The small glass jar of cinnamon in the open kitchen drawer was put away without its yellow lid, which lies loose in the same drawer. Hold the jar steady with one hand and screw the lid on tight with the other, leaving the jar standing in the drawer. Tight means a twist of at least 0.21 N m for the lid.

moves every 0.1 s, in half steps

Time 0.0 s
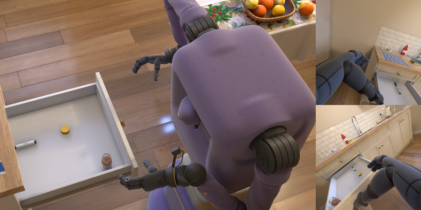C555 R511864548457540419415512551083t517489604i526592607m507592607e530783598 L504821412437553557571509570083t517511604i526408607m507408607e603851388

R502498498t500501500i500499500m500499500 L502498498t500499500i500501500m500501500
R497500488500496500500t500504501i500497500m500498500 L498500502500502500500t500496501i500503500m500502500
R489506471498490500500t500517504i500487502m500493501 L491502507500506500500t500483504i500513502m500507501
R477514445498482498500t500509503i500496501m500498501 L480506514500512498500t500491503i500504501m500502501
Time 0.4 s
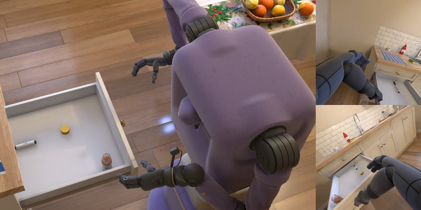C555 R510865544462539416412513546073t517498607i526586607m507586607e530784598 L503822413439553559573508568073t517502607i526414607m507414607e602851388

R469520425498474498500t500516503i500490501m500495501 L472508517498516498500t500484503i500510501m500505501
R465518414498470498500t500499500i500499500m500501500 L468510521498518498500t500501500i500501500m500499500
R461516410498468500500t500506501i500494500m500498500 L466510523498518498500t500494501i500506500m500502500
R459510409500466500500t500508500i500492500m500498500 L466510523498518498500t500492500i500508500m500502500
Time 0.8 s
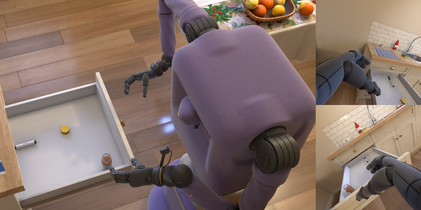C555 R502870525482538409404514525063t517504608i526583608m507583608e529790597 L495825418448555566581508558063t517495608i526417608m507417608e595850385

R459504411504466502500t500490498i500503499m500503499 L466510523498518498500t500510498i500497499m500497499
R460498416506466503500 L466512523498518498500
R462494418508466505500 L468510523498520498500
R462488424509466507500 L467510525498520496500
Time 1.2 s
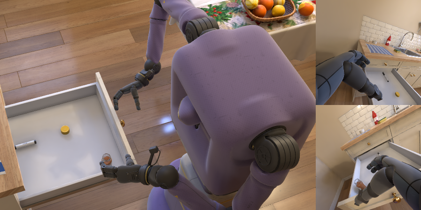C555 R493870506504541409401511500076t516495606i526586607m507586607e527796594 L488828424460557571589506545076t517505606i526414607m507414607e587847382

R461484428509466507500 L466510523500518498500
R463478432511468509500 L466510523500518498500
R462474436513470509500 L468510523498518498500
R467476448513474509500 L472508519498516498500
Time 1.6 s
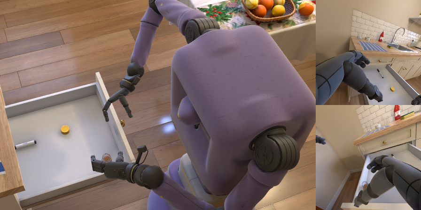C555 R485866492522549416403506478077t517493606i526587607m507587607e523801590 L480831429471559576594504533078t517507606i526413607m507413607e578844381

R474478463511480507500 L478506516498512498500
R481480472509484507500e477502486 L483504512500510498500
R483480474507484507500e466490482 L485504513500510498500
R484480476507486507500e456478479 L485504511498510500500e477484492
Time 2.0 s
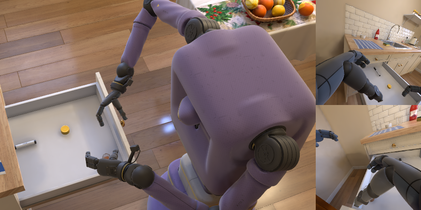C555 R480862486530556423406503465078t517493606i526587607m507587607e517801587 L476833432478559577597503525078t517507606i526413607m507413607e573841381

R484480480507488507500e456470479 L487504509498508500500e479482486
R486480480508490505500e458468480 L489502507500508500500e481482486
R486480480508490505500e460468478 L489502509500508500500e479482488
R484478482509488507500e462468476 L489502509500508498500e479482490
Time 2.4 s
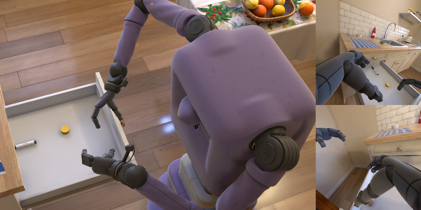C555 R477859483534561429409501458078t516493606i526587607m507587607e508795582 L473834434483560578598503519078t517507606i526413607m507413607e568837378

R482474482511486507500e462462476 L489502509498508498500
R480470480511486509500e462458474 L489502509498510498500
R478468480511486509500e465458472 L487502509500512500500
R476460479515484510500e467456470 L483504510500510500500
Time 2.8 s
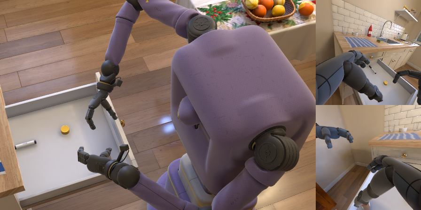C555 R472854479537569438414500449078t516493606i526587607m507587607e501786577 L470835436490561579599502511078t517507606i526413607m507413607e564834377

R470450479519480514500e467448469 L480506516498510498500
R472452483519484514500e475454473 L484502515498510498500
R481466488513490509500e486476482 L491502507500510498500
R493480493506494505500e495492493 L498498502500506500500
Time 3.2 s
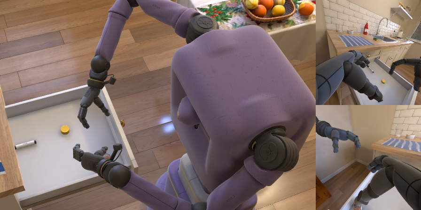C555 R466846476537579450420500440078t517493606i526587607m507587607e496777572 L466837438497561579600500504078t517507606i526413607m507413607e559831379

R500490496e496500496
Re498502498
hold
hold
hold
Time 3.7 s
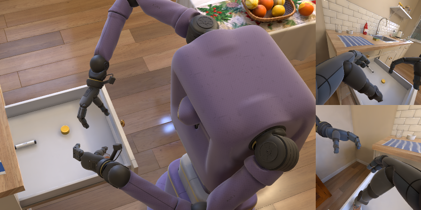C555 R466845476537579451420500439078t517493606i526587607m507587607e496777572 L466837438497562579600500504078t517507606i526413607m507413607e559831379

R504496498 L504496498
R506494499 L506496499
hold
R504496496
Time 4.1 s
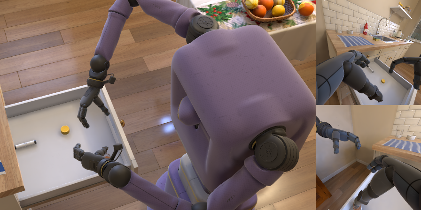C555 R466845476537579451420500439078t516493606i526587607m507587607e496777572 L467836438497562579600500504078t517507606i526413607m507413607e559831379

hold
hold
R504498498 L502498498
R504506498e502522502 L502506498e498510502
R504518498502500500500e503544508 L502518498e496524504
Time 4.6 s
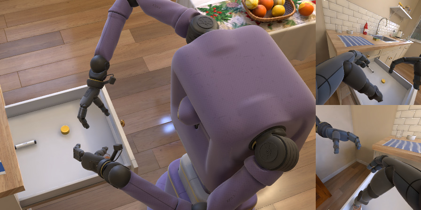C555 R466846476537579451421499439078t517493606i526587607m507587607e496778572 L467837438497562579600500504078t517507606i526413607m507413607e559832379

R502530500e505560511 L502530500e496538504
R502536500e503566508 L502536500e496546504
R502548500e501570506 L502548498e498552504
R502550498e500568504 L502550498e498552504
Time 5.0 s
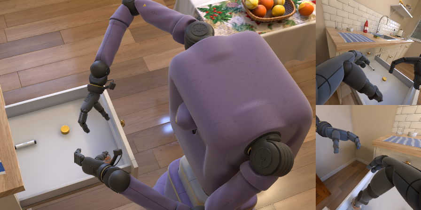C555 R466855476537579451420500439078t516493605i526587607m507587607e497792575 L467846438497562579600500504078t517507606i526413607m507413607e559841380

R504542498e498560502 L502542498500500500500e496550502
R504538498500500498500e498556504 L504538500e494548499
R502538498e496554502 L502538500e494548499
R502540498e496554502 L502542498e494548499
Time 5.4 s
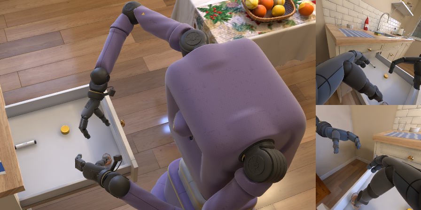C555 R466865476538579451420501439078t517493606i526587607m507587607e497804576 L467856438497562579600500504078t517507606i526413607m507413607e558852380

R502536498e498552502 L502536498e494548497
R504536498e498552504 L504538498e494548497
R504536498e496550502 L502536498e492548497
R504538498e496550502 L502538498e492548497
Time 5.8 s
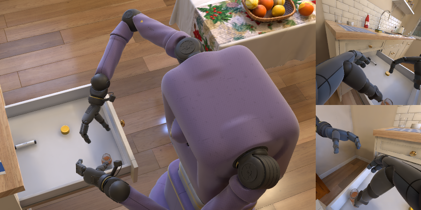C555 R466874476538579451420501439078t517493605i526587607m507587607e496815577 L467865438497562579600500504078t517507606i526413607m507413607e558863379

R502538500e496550502 L502538498502500498500e492548497
R502540500e496552502 L504542500e494550499
R502538498e496552502 L504538500500500500500e494550499
R502536498e496550502 L502534500e492548499
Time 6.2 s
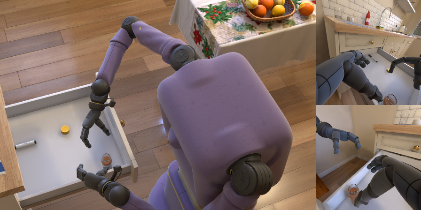C555 R466883476538579451420501439078t517493605i526587607m507587607e496826578 L467874438497561579600499504078t517507606i526413607m507413607e557874379

R504536498e496550502 L502536500e492548497
R504538498500500502500e496550502 L502538498e494550497
R502534500e496550502 L504534498e492550499
R502524498e498546504 L504524500500500502500e490548499
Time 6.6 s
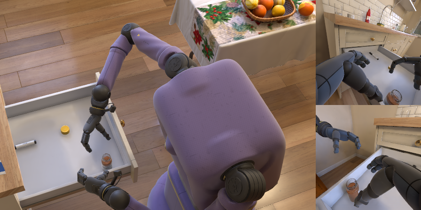C555 R466891476538579451420500439078t516493605i526587607m507587607e496836579 L467882438497561579600499504078t517507606i526413607m507413607e556885378

R504514498e500536504 L502512500e490534499
R504502500e500520502 Le494514499
L504496500
hold
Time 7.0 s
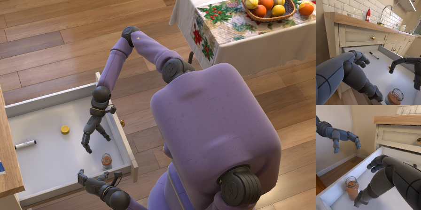C555 R467893476537579451420500439078t517493605i526587607m507587607e496841580 L467884438497561579600500504078t517507606i526413607m507413607e554890378

hold
hold
R507510493t500506500i500495500m500495500
R514524485t500508501i500498500m500499500
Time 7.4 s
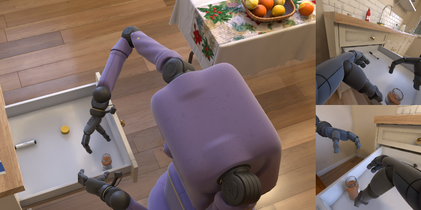C555 R467894476537579451420500439075t517495606i526586607m507586607e496841579 L467884438497561579600500504078t517507606i526413607m507413607e555890378

R523538476t500515502i500489500m500495500
R525546472t500503500i500496500m500496500
R525548470500500502500t500500499i500496500m500496500
R525544472i500496500m500496500
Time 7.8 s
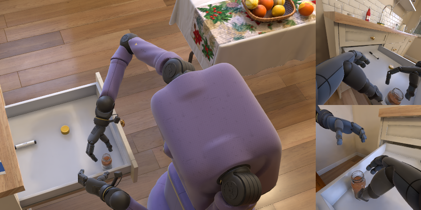C555 R471903470537579451421500439061t517503607i526580607m507580607e495849575 L467884438497561579600500504078t517507606i526413607m507413607e555890378

R520532478t500500499i500496500m500496500
R514520485t500501500i500499500m500499500
R507510491t501517500i500489499m500494500
R505506494t500502500i500499500m500499500
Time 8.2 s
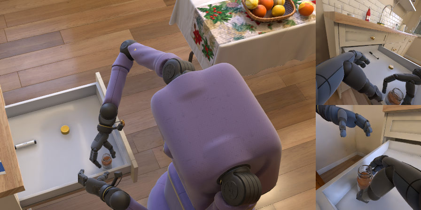C555 R474909467537579451420500439054t517506606i526576607m507576607e495855573 L467884438497561579600500504078t517507606i526413607m507413607e555890378

Rt500509499i500492499m500496499
Rt499494500i500503500m500503500
R504498498t500495500i500502500m500502500
Rt500494500
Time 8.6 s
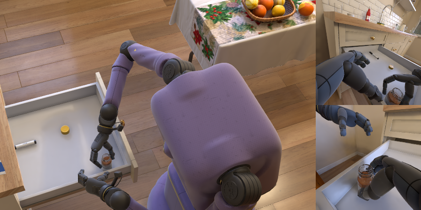C555 R474909467537579451420500439051t517507606i526574607m507574607e495855572 L467884438497561579600500504078t517507606i526413607m507413607e555890378

hold
hold
Rt500504500i500495500m500495500
R502498500
Rt500505500i500495500m500495500
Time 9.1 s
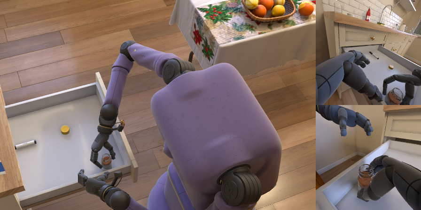C555 R474909466537579451420500439049t517507606i526572607m507572607e495855572 L467884438497561579600500504078t517507606i526413607m507413607e555890378

Rt500504500i500495500m500495500
R502496500t500504500i500495500m500495500
Rt500504500i500495500m500495500
Rt500504500i500495500m500495500
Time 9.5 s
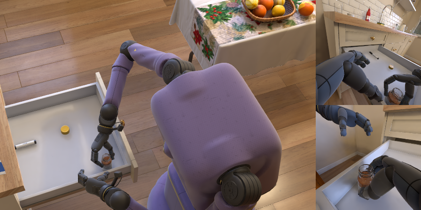C555 R474909467537579451420500439039t517511606i526566607m507566607e495855572 L467884438497561579600500504078t517507606i526413607m507413607e555890378

R502498500t500499500i500500499m500494500
Rt501513498i500491497m500495498
Rt502528493i500482494m500490497
Rt503539487i500475490m500487496
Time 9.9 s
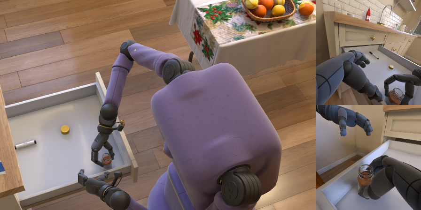C555 R474909467537579451420500439036t517513606i526564606m507564606e495855572 L467884438497561579600500504078t517507606i526413607m507413607e555890378

hold
Rt503538486i500474489m500485495
hold
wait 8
R502486498
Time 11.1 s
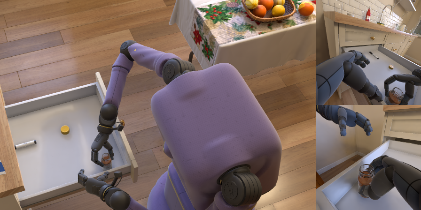C555 R474909467537579451420500439034t517514605i526564606m507564606e495855572 L467884438497561579600500504078t517507606i526413607m507413607e555890378

R500474502
R483468512
R463468526
R444480541
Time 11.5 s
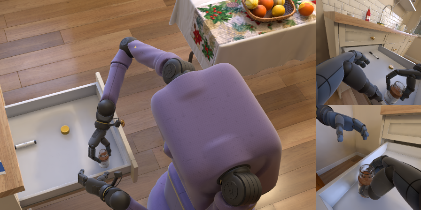C555 R470904470537579451420500439034t517514605i526564606m507564606e494850574 L467884438497561579600500504078t517507606i526413607m507413607e555890378

R431490549
R426496551
R431496549
R439504542
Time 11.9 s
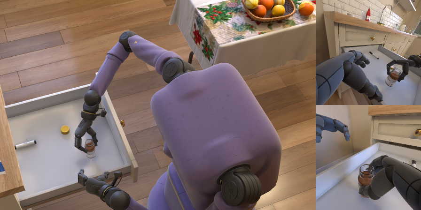C555 R454904480537579451420500439034t517514605i526564606m507564606e494845576 L467884438497561579600500504078t517507606i526413607m507413607e555890378

R454512534
R476518518
R493518505
R502510498
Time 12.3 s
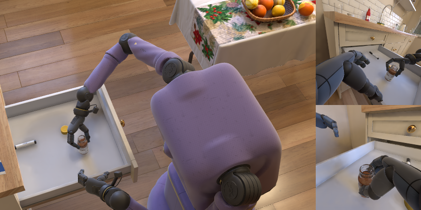C555 R448908485537579451421500439034t517514605i526564606m507564606e493847575 L467884438497561579600500504078t517507606i526413607m507413607e555890378

hold
hold
hold
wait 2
R500494500
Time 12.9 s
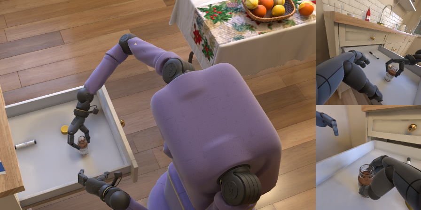C555 R448908485537579451421500439034t517514605i526564606m507564606e493847575 L467884438497561579600500504078t517507606i526413607m507413607e555890378

hold
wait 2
R502498500
R502502500
R502506498
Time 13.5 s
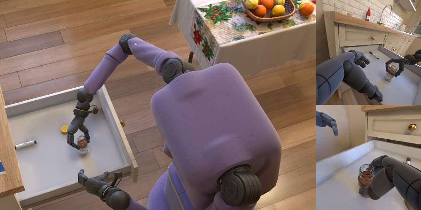C555 R448909485537579451421499439034t517514605i526564606m507564606e493848575 L467884438497561579600500504078t517507606i526413607m507413607e555890378

R502506498
R502506498
R502496500
hold
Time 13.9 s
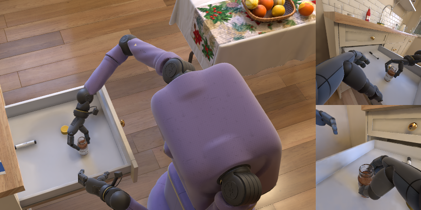C555 R448909485537579451421499439034t517514605i526564606m507564606e493848574 L467884438497561579600500504078t517507606i526413607m507413607e555890378

hold
hold
hold
hold
R504496498500502498500t502533490i500477492m500487497 L502496498500500502500
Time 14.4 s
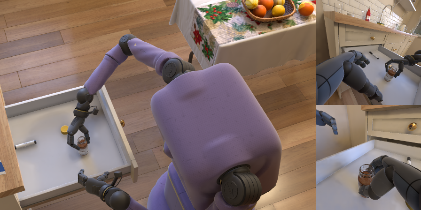C555 R448909485537579451420500439034t517514605i526564606m507564606e493848575 L467884438497561579600500504078t517507606i526413607m507413607e555890378

Rt501514498i500490498m500494499 L502496498500502502500e495492485
Rt500499500i500501500m500501500 Le494490479
R502498500500498502500t500497500i500503500m500503500 L502498500500498498500e494490483
Rt500496500i500505500m500505500
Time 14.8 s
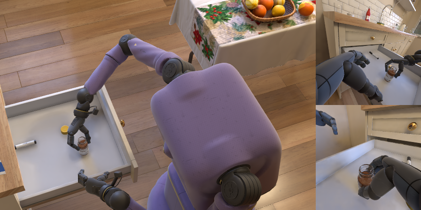C555 R448909485537579451420500439040t517511606i526567607m507567607e493848575 L467884438497561579600500504078t517507606i526413607m507413607e554888375

R502494500t500487499i500514499m500514499
R497484506t500484499i500518499m500516499
R490472515t500489500i500512500m500511500
R481456524t500496500i500505500
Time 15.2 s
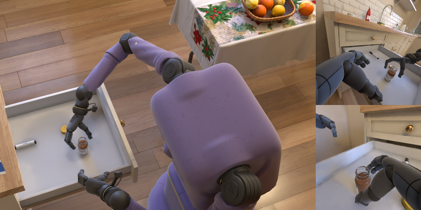C555 R446906487537579451420500439070t517497605i526582606m507582606e494847576 L467884438497561579600500504078t517507606i526413607m507413607e554888375

R477446532
R472446535502498502500t500501500 L497498506
R472456533502494504500t500501500 L493502513e486490497
R477472526503484510500 L486504523e478484496
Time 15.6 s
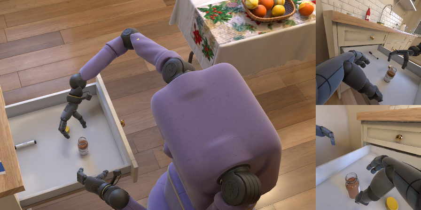C555 R440896495537580453423498437069t517498605i526582606m507582606e495842578 L465885440497561579600500504078t517507606i526413607m507413607e553887375

R484484516506472517500 L481506526e475488508
R489490511508468519500 L479508530
R487492513508468519500 L479508530
R487494513508468519500 L481506530
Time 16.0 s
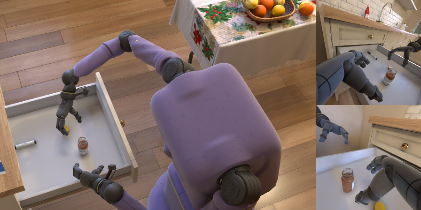C555 R437895498535587466440493420068t517498605i526582606m507582606e493844576 L460887447497561579600499504078t517507606i526413607m507413607e548886378

R487494513508468519500 L481508532
R487496513508468519500 L481508532
R487498513508470519500 L479508530
R487496513506470519500 L479508530
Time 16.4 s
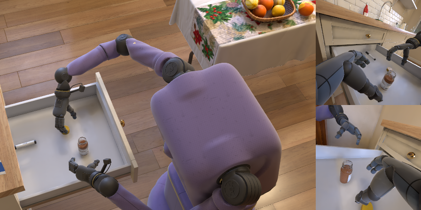C555 R433895501529593478461490408068t517498605i526582606m507582606e489845572 L455890454497561579600500505078t517507606i526413607m507413607e544885385

R489496513506468519500 L481508530
R489498511508468519500 L483510532e476482518
R489500511508468519500 L483510530e473476507
R491500511508468519500 L485512527e474476503
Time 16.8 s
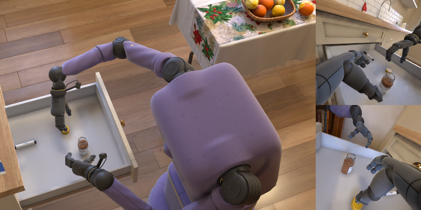C555 R430896505519598489486491401068t517498605i526582606m507582606e486846568 L451892460497561579600500505078t517507606i526413607m507413607e539881388

R491500509508468519500 L489512525e476480502
R493502507508468519500 L492512521e481484504
R493504509508470519500 L494516518e485488509
R491516513506474517500 L498518516e491492509
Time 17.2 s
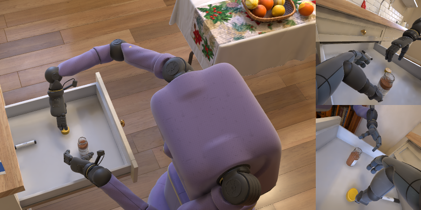C555 R427897507507600497510497401068t517498605i526582606m507582606e483846565 L449897465497561579600500505078t517507606i526413607m507413607e536878389

R486530515505478515500 L501520514e493494507
R491540511503486510500 L503516512e491494505
R498540504501492506500 L503512510e492492503
R502530500502494502500 L501506506e492492501
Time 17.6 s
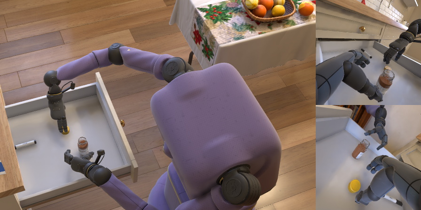C555 R425906509501600499520499402068t517498605i526582606m507582606e482849562 L449900468497561579600500505078t517507606i526413607m507413607e535877390

R504518498502496502500 L502502502e492490499
R504506498 L504500500e492490495
R504500500 Le492490495
hold
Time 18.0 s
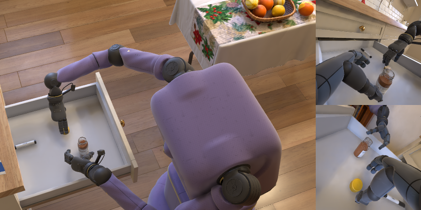C555 R425908509500600500521500402068t517498605i526582606m507582606e482850561 L449901468497561579600500505078t517507606i526413607m507413607e533876389

hold
R502496498
hold
R502498498t500506500i500495500m500495500 L502500504t500494500i500505500m500505500
R504516500 L504518524t500492501i500502500m500501500e488492515
R508536503t500506500i500495500m500495500 L505538545t500485502i500511500m500505500e481484528
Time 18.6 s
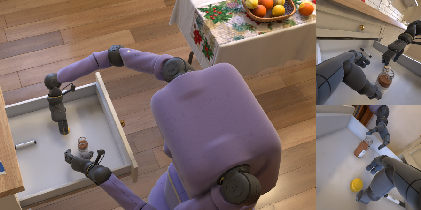C555 R425910509500600500521500402061t517502605i526579606m507579606e482851560 L449903470497561579600499505070t517502606i526416607m507416607e533875390

R508540503t500505500i500495500m500495500 L503544553t500497500i500504500m500504500e478480540
R504534500t500502500i500499500m500499500 L501538550500502502500t500500499i500504500m500504500e479480546
R504526500t500510500i500494500m500497500 L502528538i500504500m500504500e484484539
R504518500t500502500i500497500m500497500 L502516524t500500499i500504500m500504500e489488529
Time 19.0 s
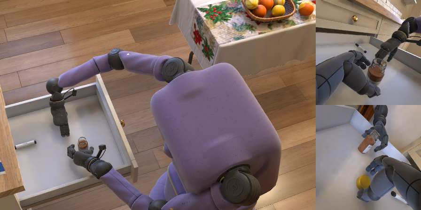C555 R426918509500600500521500402052t517507606i526575606m507575606e483854559 L449912480497561579600500504061t517498606i526421607m507421607e529872399

R502510500t500510500i500492500m500496500 L503508514t500499500i500501500m500501500e492490519
R502504498t500498500i500499500m500499500 L503502508t501483500i500511499m500506500e493490511
R502500498 L504498504t500498500i500501500m500501500e495492506
Lt500491499i500508499m500504499e498494504
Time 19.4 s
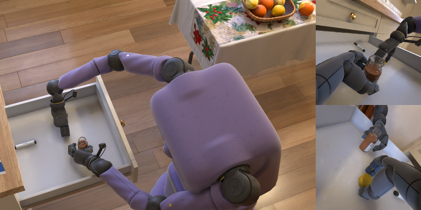C555 R426920510500600500521500402045t517511606i526572606m507572606e483855558 L449914483497561579600500504047t517489606i526427607m507427607e528870401

Lt499506500i500497500m500497500
Lt500505500m500498500
Rt500499500 Lt500506500i500497500
hold
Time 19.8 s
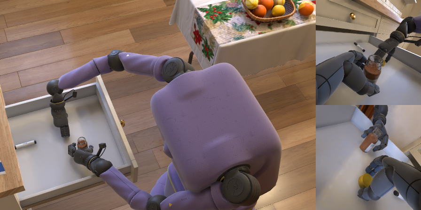C555 R426920510500600500521500402048t517508606i526572606m507572606e483855558 L448914483497561579600500504054t517495606i526425607m507425607e528870401

hold
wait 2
L506494499
hold
hold
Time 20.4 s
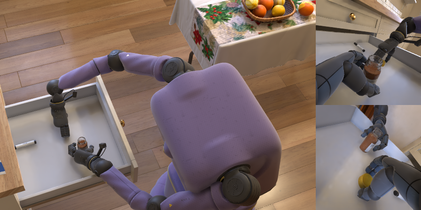C555 R426920510500600500521500402048t517508606i526572606m507572606e483855558 L449913483497561579600500504055t517495606i526425607m507425607e528870401

hold
Rt500505500i500495500m500495500 L504496498t500495500i500505500m500505500
L502496496
Rt500505500i500495500m500495500 Li500505500m500505500
Rt500504500i500495500m500495500 L504496496t500496500i500505500m500505500
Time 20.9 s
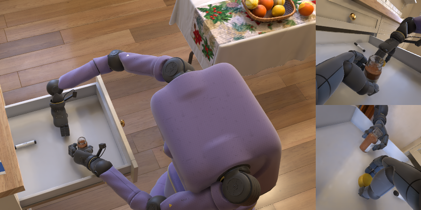C555 R426920510500600500521500402039t517513606i526567606m507567606e483855558 L449913482497561579600500504046t517491606i526430607m507430607e528870401

Rt500504500i500495500m500495500 Lt500496500i500505500m500505500
Rt500504500i500495500m500495500 Li500505500m500505500
Rt500499500i500495500m500501500 Lt500496500i500505500m500505500
Rt501513498i500492498m500496499 Lt500501500i500501500m500501500
Rt502528493i500483494m500491498 Lt501486498i500509498m500504499
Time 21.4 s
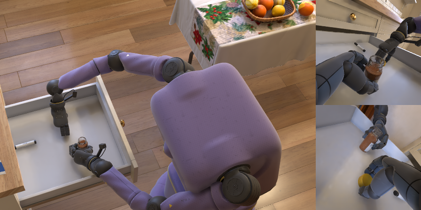C555 R426920509500600500521500402034t517514606i526563607m507563607e483855558 L449913482497561579600500504039t517489606i526434607m507434607e528870400

Rt503538486i500476490m500487496 Lt502471493i500518494m500509497
Ri500476489 Lt503462487i500525490m500514496
Rt503536485i500473488m500484495
Rt503536486 Lt504463487i500527489m500516496
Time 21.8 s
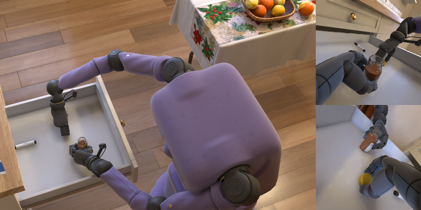C555 R426920510500600500521500402030t518518605i526563606m507563606e483855558 L449913482497561579600500504035t516485605i526435607m507435607e528870400

hold
Lm500516495
hold
R502494498
R504476496
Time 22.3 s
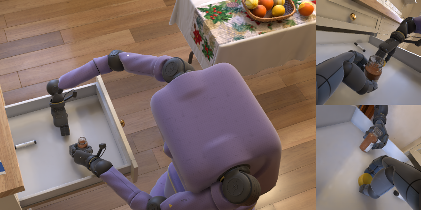C555 R426920509500600500521500402030t518517606i526563606m507563606e482855558 L449913482497561579600500504035t516486606i526436607m507436607e528870400

R509452493498500502500
R518430484494500503500e507470531
R529416475491500505500
R538410466489500505500
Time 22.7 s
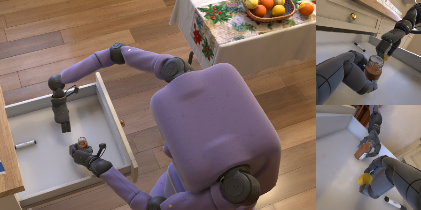C555 R429907506498600496521497402030t518517606i526563606m507563606e484849565 L449913482497561579600500504035t516486606i526436607m507436607e528871400

R542412458489500507500
R547422453489500507500
R552434445489500507500 Lt505462486
R561456438489500505500
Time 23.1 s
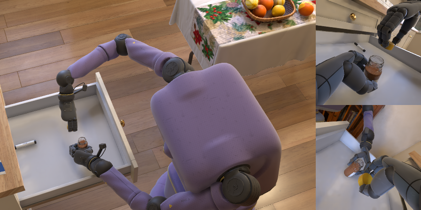C555 R438891496492599489521490403030t518517606i526563606m507563606e488844571 L449913482497561579600500504035t516486606i526436607m507436607e528871400

R565478434489500505500
R551496449491500505500
R534506465494500501500
R518510482
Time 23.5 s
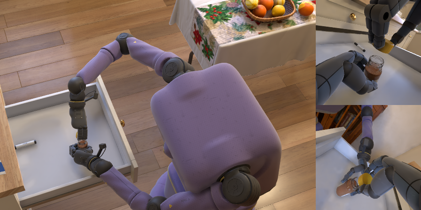C555 R449889485490598483521485403030t518517606i526563606m507563606e489845572 L449913482497561579600500504035t516486606i526436607m507436607e528871400

R509510493
Re498498498
R502500500500500502500
hold
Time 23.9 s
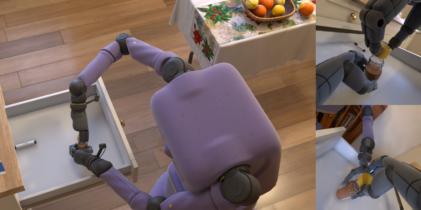C555 R450891484489598482521485404030t518517606i526563606m507563606e489845572 L449913482497562579600500504035t516486606i526436607m507436607e528870400

hold
hold
hold
R502500502
R502504504
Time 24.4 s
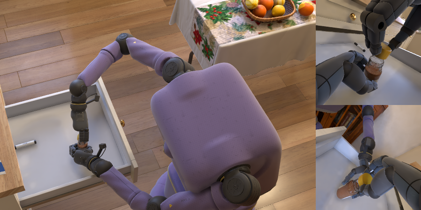C555 R449891484489598482522485404030t518517606i526563606m507563606e490845572 L449913482497561579600500504035t516486606i526436607m507436607e528870400

R503506506
R504508504t502536485
R504508504
R504506502
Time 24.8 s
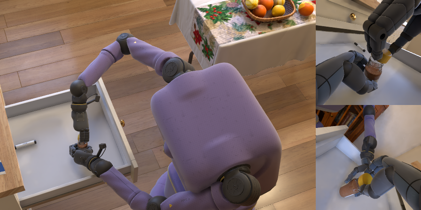C555 R450894486489598482522485404030t517517606i526563606m507563606e490845573 L449913482497561579600500504035t516486606i526436607m507436607e528870400

R504506502
R502506500
R500504496
R499500492
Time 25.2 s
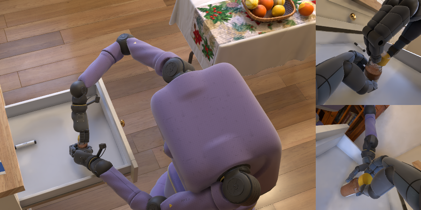C555 R450895485489598482522485404030t517517605i526563606m507563606e490846573 L449913482497561579600500504035t516486606i526436607m507436607e528870400

R499498492
R499498494
R499502494506500497500 Lt506462486
R501506494513500493500
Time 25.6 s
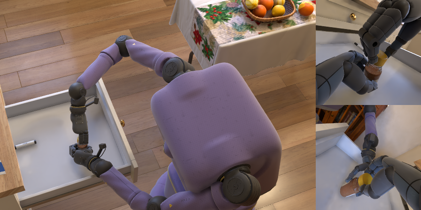C555 R449896484491599485521488403030t517517605i526563606m507563606e489847571 L449913482497561579600500504035t517486606i526436607m507436607e528870400

R500506496517500490500
R500508498519500488500
R500506498517500490500
R502506498513500493500
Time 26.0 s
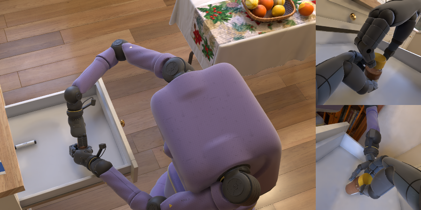C555 R449898484499600498521498402030t517517605i526563606m507563606e485848566 L449914482497561579600500504035t517486606i526436607m507436607e528870400

R502502498506500497500
hold
hold
R504502500500522500500
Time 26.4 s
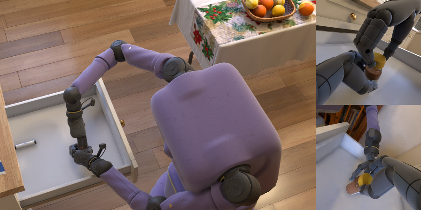C555 R449898484500600500519500402030t517517605i526563606m507563606e484848565 L449914482497561579600500504035t517486606i526436607m507436607e528870401

R504502500500546500500
R504502500500560500500
R502502500500566500500
R504502500500570500500
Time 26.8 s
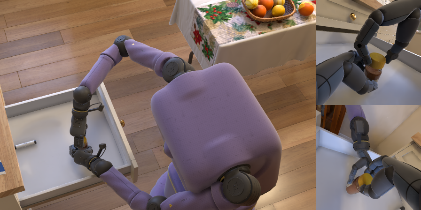C555 R449898484500600500475500403030t517517605i526563606m507563606e488846570 L449914482497561579600500504035t517485606i526436607m507436607e528870400

R504502500500570500500
R504502498500568500500
R504504498500570500500
R504502500500576500500
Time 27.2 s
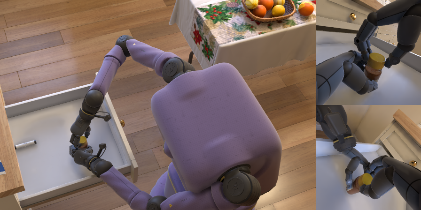C555 R449898484500600500430501428030t517517605i526562606m507563606e490847572 L449913482497562579600500504035t517486606i526436607m507436607e528870400

R504502500500580500500
R502502498500586500500
R502502498500590500500
R504502500500592500500
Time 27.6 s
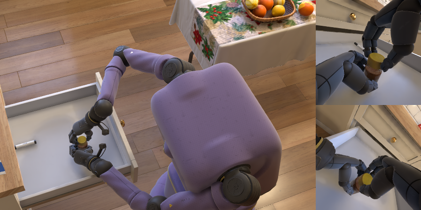C555 R449899484501600500401501483030t517517605i526562606m507562606e488856565 L449914482497561579600500504035t517486606i526436607m507436607e528870401

R504502500500586500500e479548432
R504502498500572500500
R504502498500552500500
R504502500500528500500
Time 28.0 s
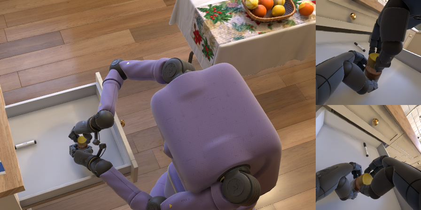C555 R449899484500600499404500529030t517517605i526562606m507563606e485864553 L449913482497561579600500504035t517486606i526436607m507436607e528870400

hold
hold
R502496500500500500500
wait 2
R502498498
Rt503535487i500475489m500485495
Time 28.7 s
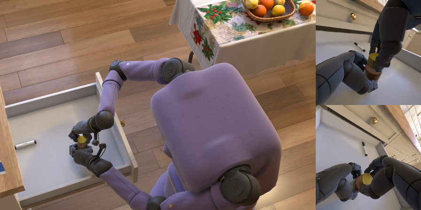C555 R449899484500600499405500531030t517517605i526562606m507563606e485865552 L449913482497561579600500504035t517486606i526436607m507436607e528870401

R504498498500498500500t501518496i500487496m500493498
R504500500502496500500t500499500i500501500m500501500
R504502500502494498500t500498500i500502500m500502500
R504502498500494498500t500496500i500504500m500504500
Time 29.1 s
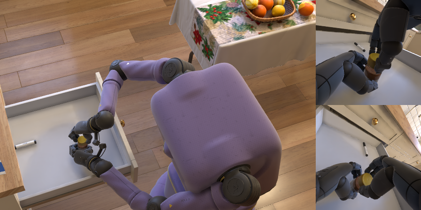C555 R449899484500600500404500528035t517515606i526565607m507565607e485864552 L449913482497561579600500504035t517486606i526436607m507436607e528870401

R502502498500490500500t500489499i500510500m500510500
R502498500500484500500t500491500i500511500m500511500
R502496500500458500500t500495500i500506500m500507500
R502496500500424500500t500501500i500500499m500500499
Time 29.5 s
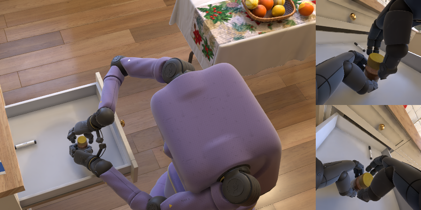C555 R449899484501600500400501505053t517506605i526575607m507575607e486862556 L449913482497561579600500504035t517486606i526436607m507436607e528870401

R502498500500402500500i500497500m500497500
R504496500500396500500
R502496500500402502500e509436549
R502496500500414502500e497432530
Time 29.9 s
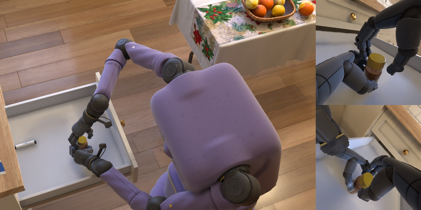C555 R449900484500600501422500437048t517508605i526572606m507572606e490850570 L449913482497561579600500504035t517486606i526436607m507436607e528871400

R502496500500422500500e488438515
R502496500498428498500e484450500
R500496500498436500500
R500494500500438502500
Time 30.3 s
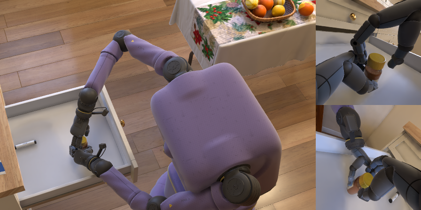C555 R449899484500600500463500407048t517508605i526572607m507572607e488840572 L449913482497561579600500504035t517486606i526436607m507436607e528870401

R502498500502438500500
R500498498500434500500
R502496498500432500500e475508467
R504496498500428500500
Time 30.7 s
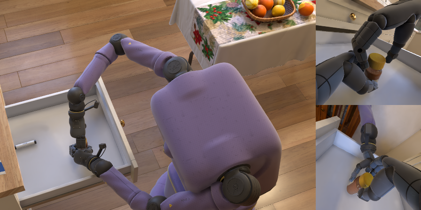C555 R449899484500600500511500401048t517508605i526572607m507572607e484841568 L449913482497561579600500504035t517486606i526436607m507436607e528870401

R502496498500416500500
R502498498500404500500
R502498498500396500500e456512419
R502498500502394502500
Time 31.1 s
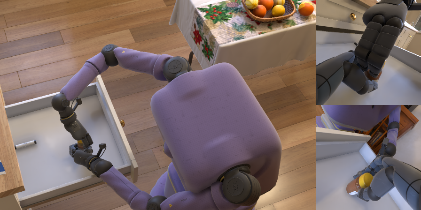C555 R449899484501600500574499433048t517508605i526572607m507572607e476844555 L449913482497561579600500504035t517486606i526436607m507436607e528870401

R502496500502394502500
R502496498502396500500
R502498498502414500500e477494431
R502498500502438502500
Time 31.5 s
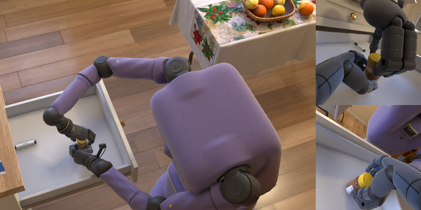C555 R449899484501600500600499494048t517508605i526572607m507572607e470844539 L449913482497561579600500504035t517486606i526436607m507436607e528870401

R502496502500468502500
R502496500500488500500
hold
hold
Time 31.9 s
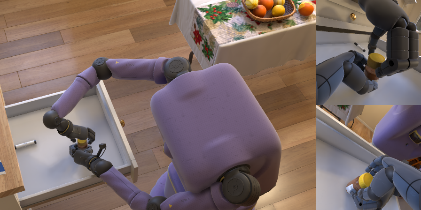C555 R449899484501600500600499504048t517508605i526572607m507572607e469843536 L449913482497561579600500504035t517486606i526436607m507436607e528871400

R502498498500504502500t500505500i500495500m500495500
R502498498500506502500
R504496500500506500500t500505500i500495500m500495500
R504496500500508500500t500504500i500495500m500495500
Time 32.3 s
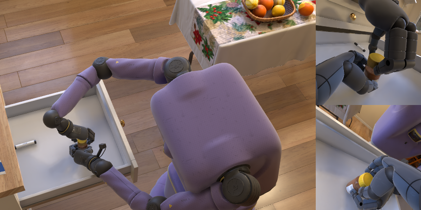C555 R449899484500600500600500500038t517513605i526567607m507567607e469843537 L449913482497561579600500504035t517486606i526436607m507436607e528871400

R502498500500520500500t500504500i500495500m500495500
R502498500500538500500t500500501i500495500m500495500
R502498500500564500500t500499500i500495500m500499500
R502498500500586500500t501513498i500492498m500496499e520502558
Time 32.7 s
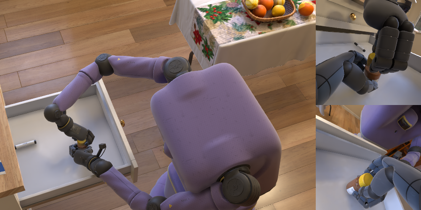C555 R449899484500600500594500465034t516513606i526563607m507563607e471844542 L449913482497561579600500504035t517486606i526436607m507436607e528870401

R502498500500594500500t503528492i500483493m500491497
R502496500500596500500t504538486i500476489m500487495
R502496500500598500500i500476489
R502496500500596502500t504537486i500474489m500485495e536486566
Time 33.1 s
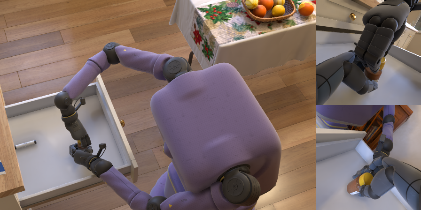C555 R449900484501600501548500412030t517517605i526562606m507562606e478844558 L449913482497561579600500504035t517486606i526436607m507436607e528870400

R502494498498590502500
R502494498498584502500
R502496498498576500500
R504496498498568500500
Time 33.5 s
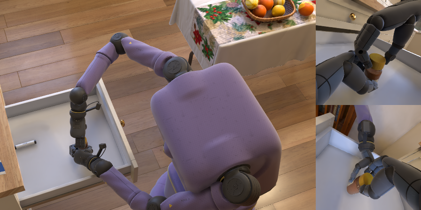C555 R449900484500600500491500400030t517516605i526562606m507562606e485840569 L449913482497561579600500504035t517486606i526436607m507436607e528870400

R504496500500564500500
R504494498500562500500
R502494498498562500500 L502498498500498500500
R502496498498562500500
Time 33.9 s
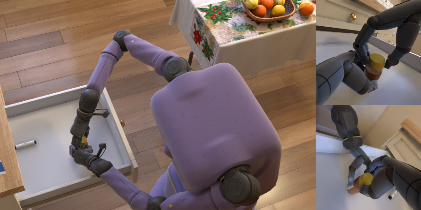C555 R449900484500600500447500415030t517516605i526562606m507562606e488840572 L449913482497561579600500504035t517486606i526436607m507436607e528871401

R504496500500564500500 L504498498
R504496498500570500500
R502494498500576500500
R502494498500570500500
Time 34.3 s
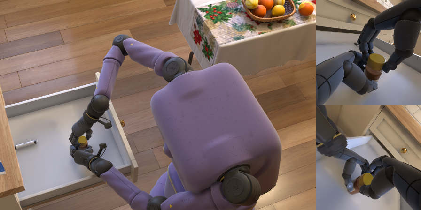C555 R449900484500600500412500452030t516516605i526562606m507562606e487844570 L449913482497561579600500504034t516486606i526436607m507436607e528871401

R502494498500560500500
R502496500500556498500e479522466
R502496500500554498500
R502494500500544500500 L502498498
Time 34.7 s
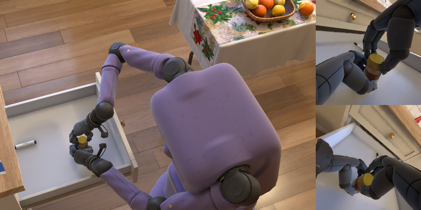C555 R449900484500600499401500489030t513516605i526562606m507562606e484849564 L449913482497561579600500503034t515485606i526436607m507436607e528871400

R502494500502530500500
R502496500502522500500
R502496500500520500500
R502494500500520500500t509537485
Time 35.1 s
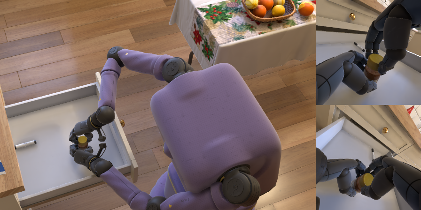C555 R449900484500600500400500504030t512516605i526562606m507562606e482852560 L449913482498562579600500503034t515485605i526435607m507435607e528871400

R502494500500520500500
R502494500500520498500
R502496500500498500500 L504496498500500500500t510463486
Rt512538485
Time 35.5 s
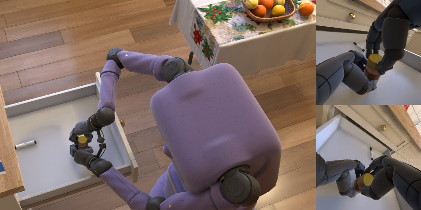C555 R449900484499600500400499507030t513516605i526562606m507562606e482853558 L449913482499562578600499502034t515484605i526435607m507435607e527870400

L502496500
hold
hold
R502496500500500500500t508530491i500481493m500489497 Lt508472492i500522493m500513497
R502496500500498500500t503511498i500493498m500496499 Lt503490498i500508498m500504499
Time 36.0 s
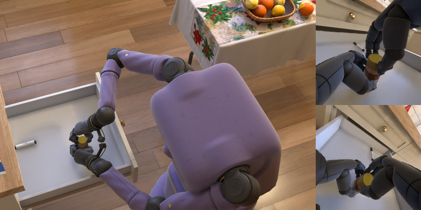C555 R449900484499600500400499506030t514516605i526562606m507562606e482853559 L449913482499562579600499502034t515484605i526435607m507435607e527870400

Rt500499500i500501500m500501500 Lt500501500i500499500m500499500
Rt500497500i500503500m500503500 Lt500503500i500497500m500497500
R502494498500504500500t500496500i500505500m500505500 Lt500504500i500495500m500495500
R502492498500504500500t502485499i500515500m500517500 Lt502516499i500483499m500485499
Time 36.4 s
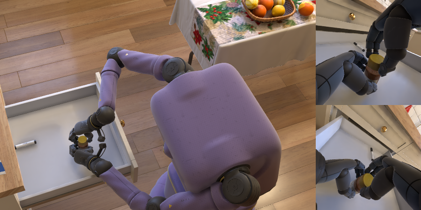C555 R449900484499600499400500506037t513512605i526565607m507565607e482853559 L449913482498562579600499503041t514488605i526432607m507432607e528870400

R502482498500504500500t503483499i500516500m500521499 Lt502520499i500482499m500485499
R504468498t503489500m500514500 L504494496t502513500i500489499
R506448499m500505500 L504478476t501504501
R512430503t501501501 L505460454e496488445
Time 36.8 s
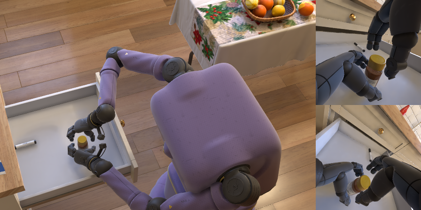C555 R449893484499600499400500508068t516498605i526582607m507582607e481851559 L449912480498562579600499503072t516505605i526417606m507417606e528871398

R525414507 L505444448t500498500e491474433
R537406512 L505434452e489468435
R537422514 L506416458e490464441
R529444509 L506406464e491462449
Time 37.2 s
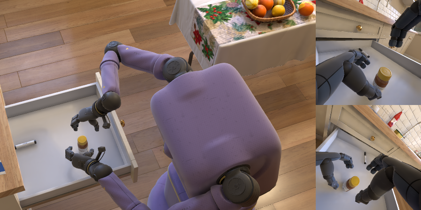C555 R455876486499600499400499507067t517499606i526581607m507581607e480844560 L449898470498562579600500503070t517502605i526417606m507417606e526865384

R518468504 L504436480e493472469
R508488501 L503476494
L502496498
hold
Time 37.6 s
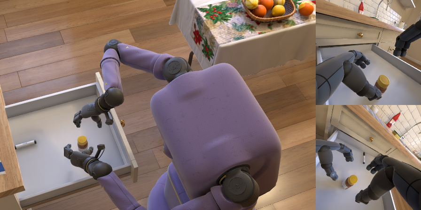C555 R457872487500600500400500507066t517499606i526581607m507581607e479843561 L450890467498562579600499503070t517502605i526417606m507417606e525862380

hold
hold
L502498500
L502500500
hold
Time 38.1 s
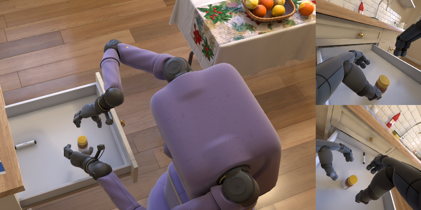C555 R457872487500600500400500507066t517499606i526581607m507581607e479843560 L449891467498562579600499503070t517503605i526417606m507417606e525862380

hold
L502496500
hold
hold
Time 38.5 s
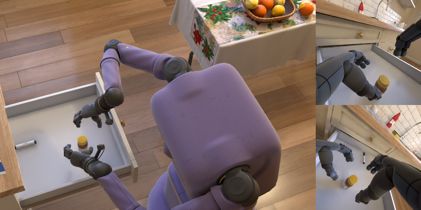C555 R457872487500600500400500507066t517499606i526581607m507581607e479843560 L449890468498562579600499503070t517503605i526417606m507417606e525862380

hold
hold
hold
hold
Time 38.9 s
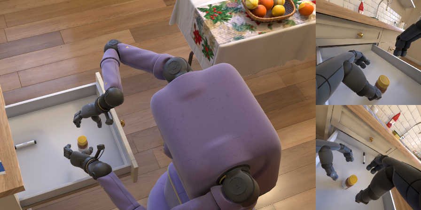C555 R457872487500600500400500507066t517499606i526581607m507581607e479843560 L449890468498562579600499503070t517503605i526417606m507417606e525862380

done
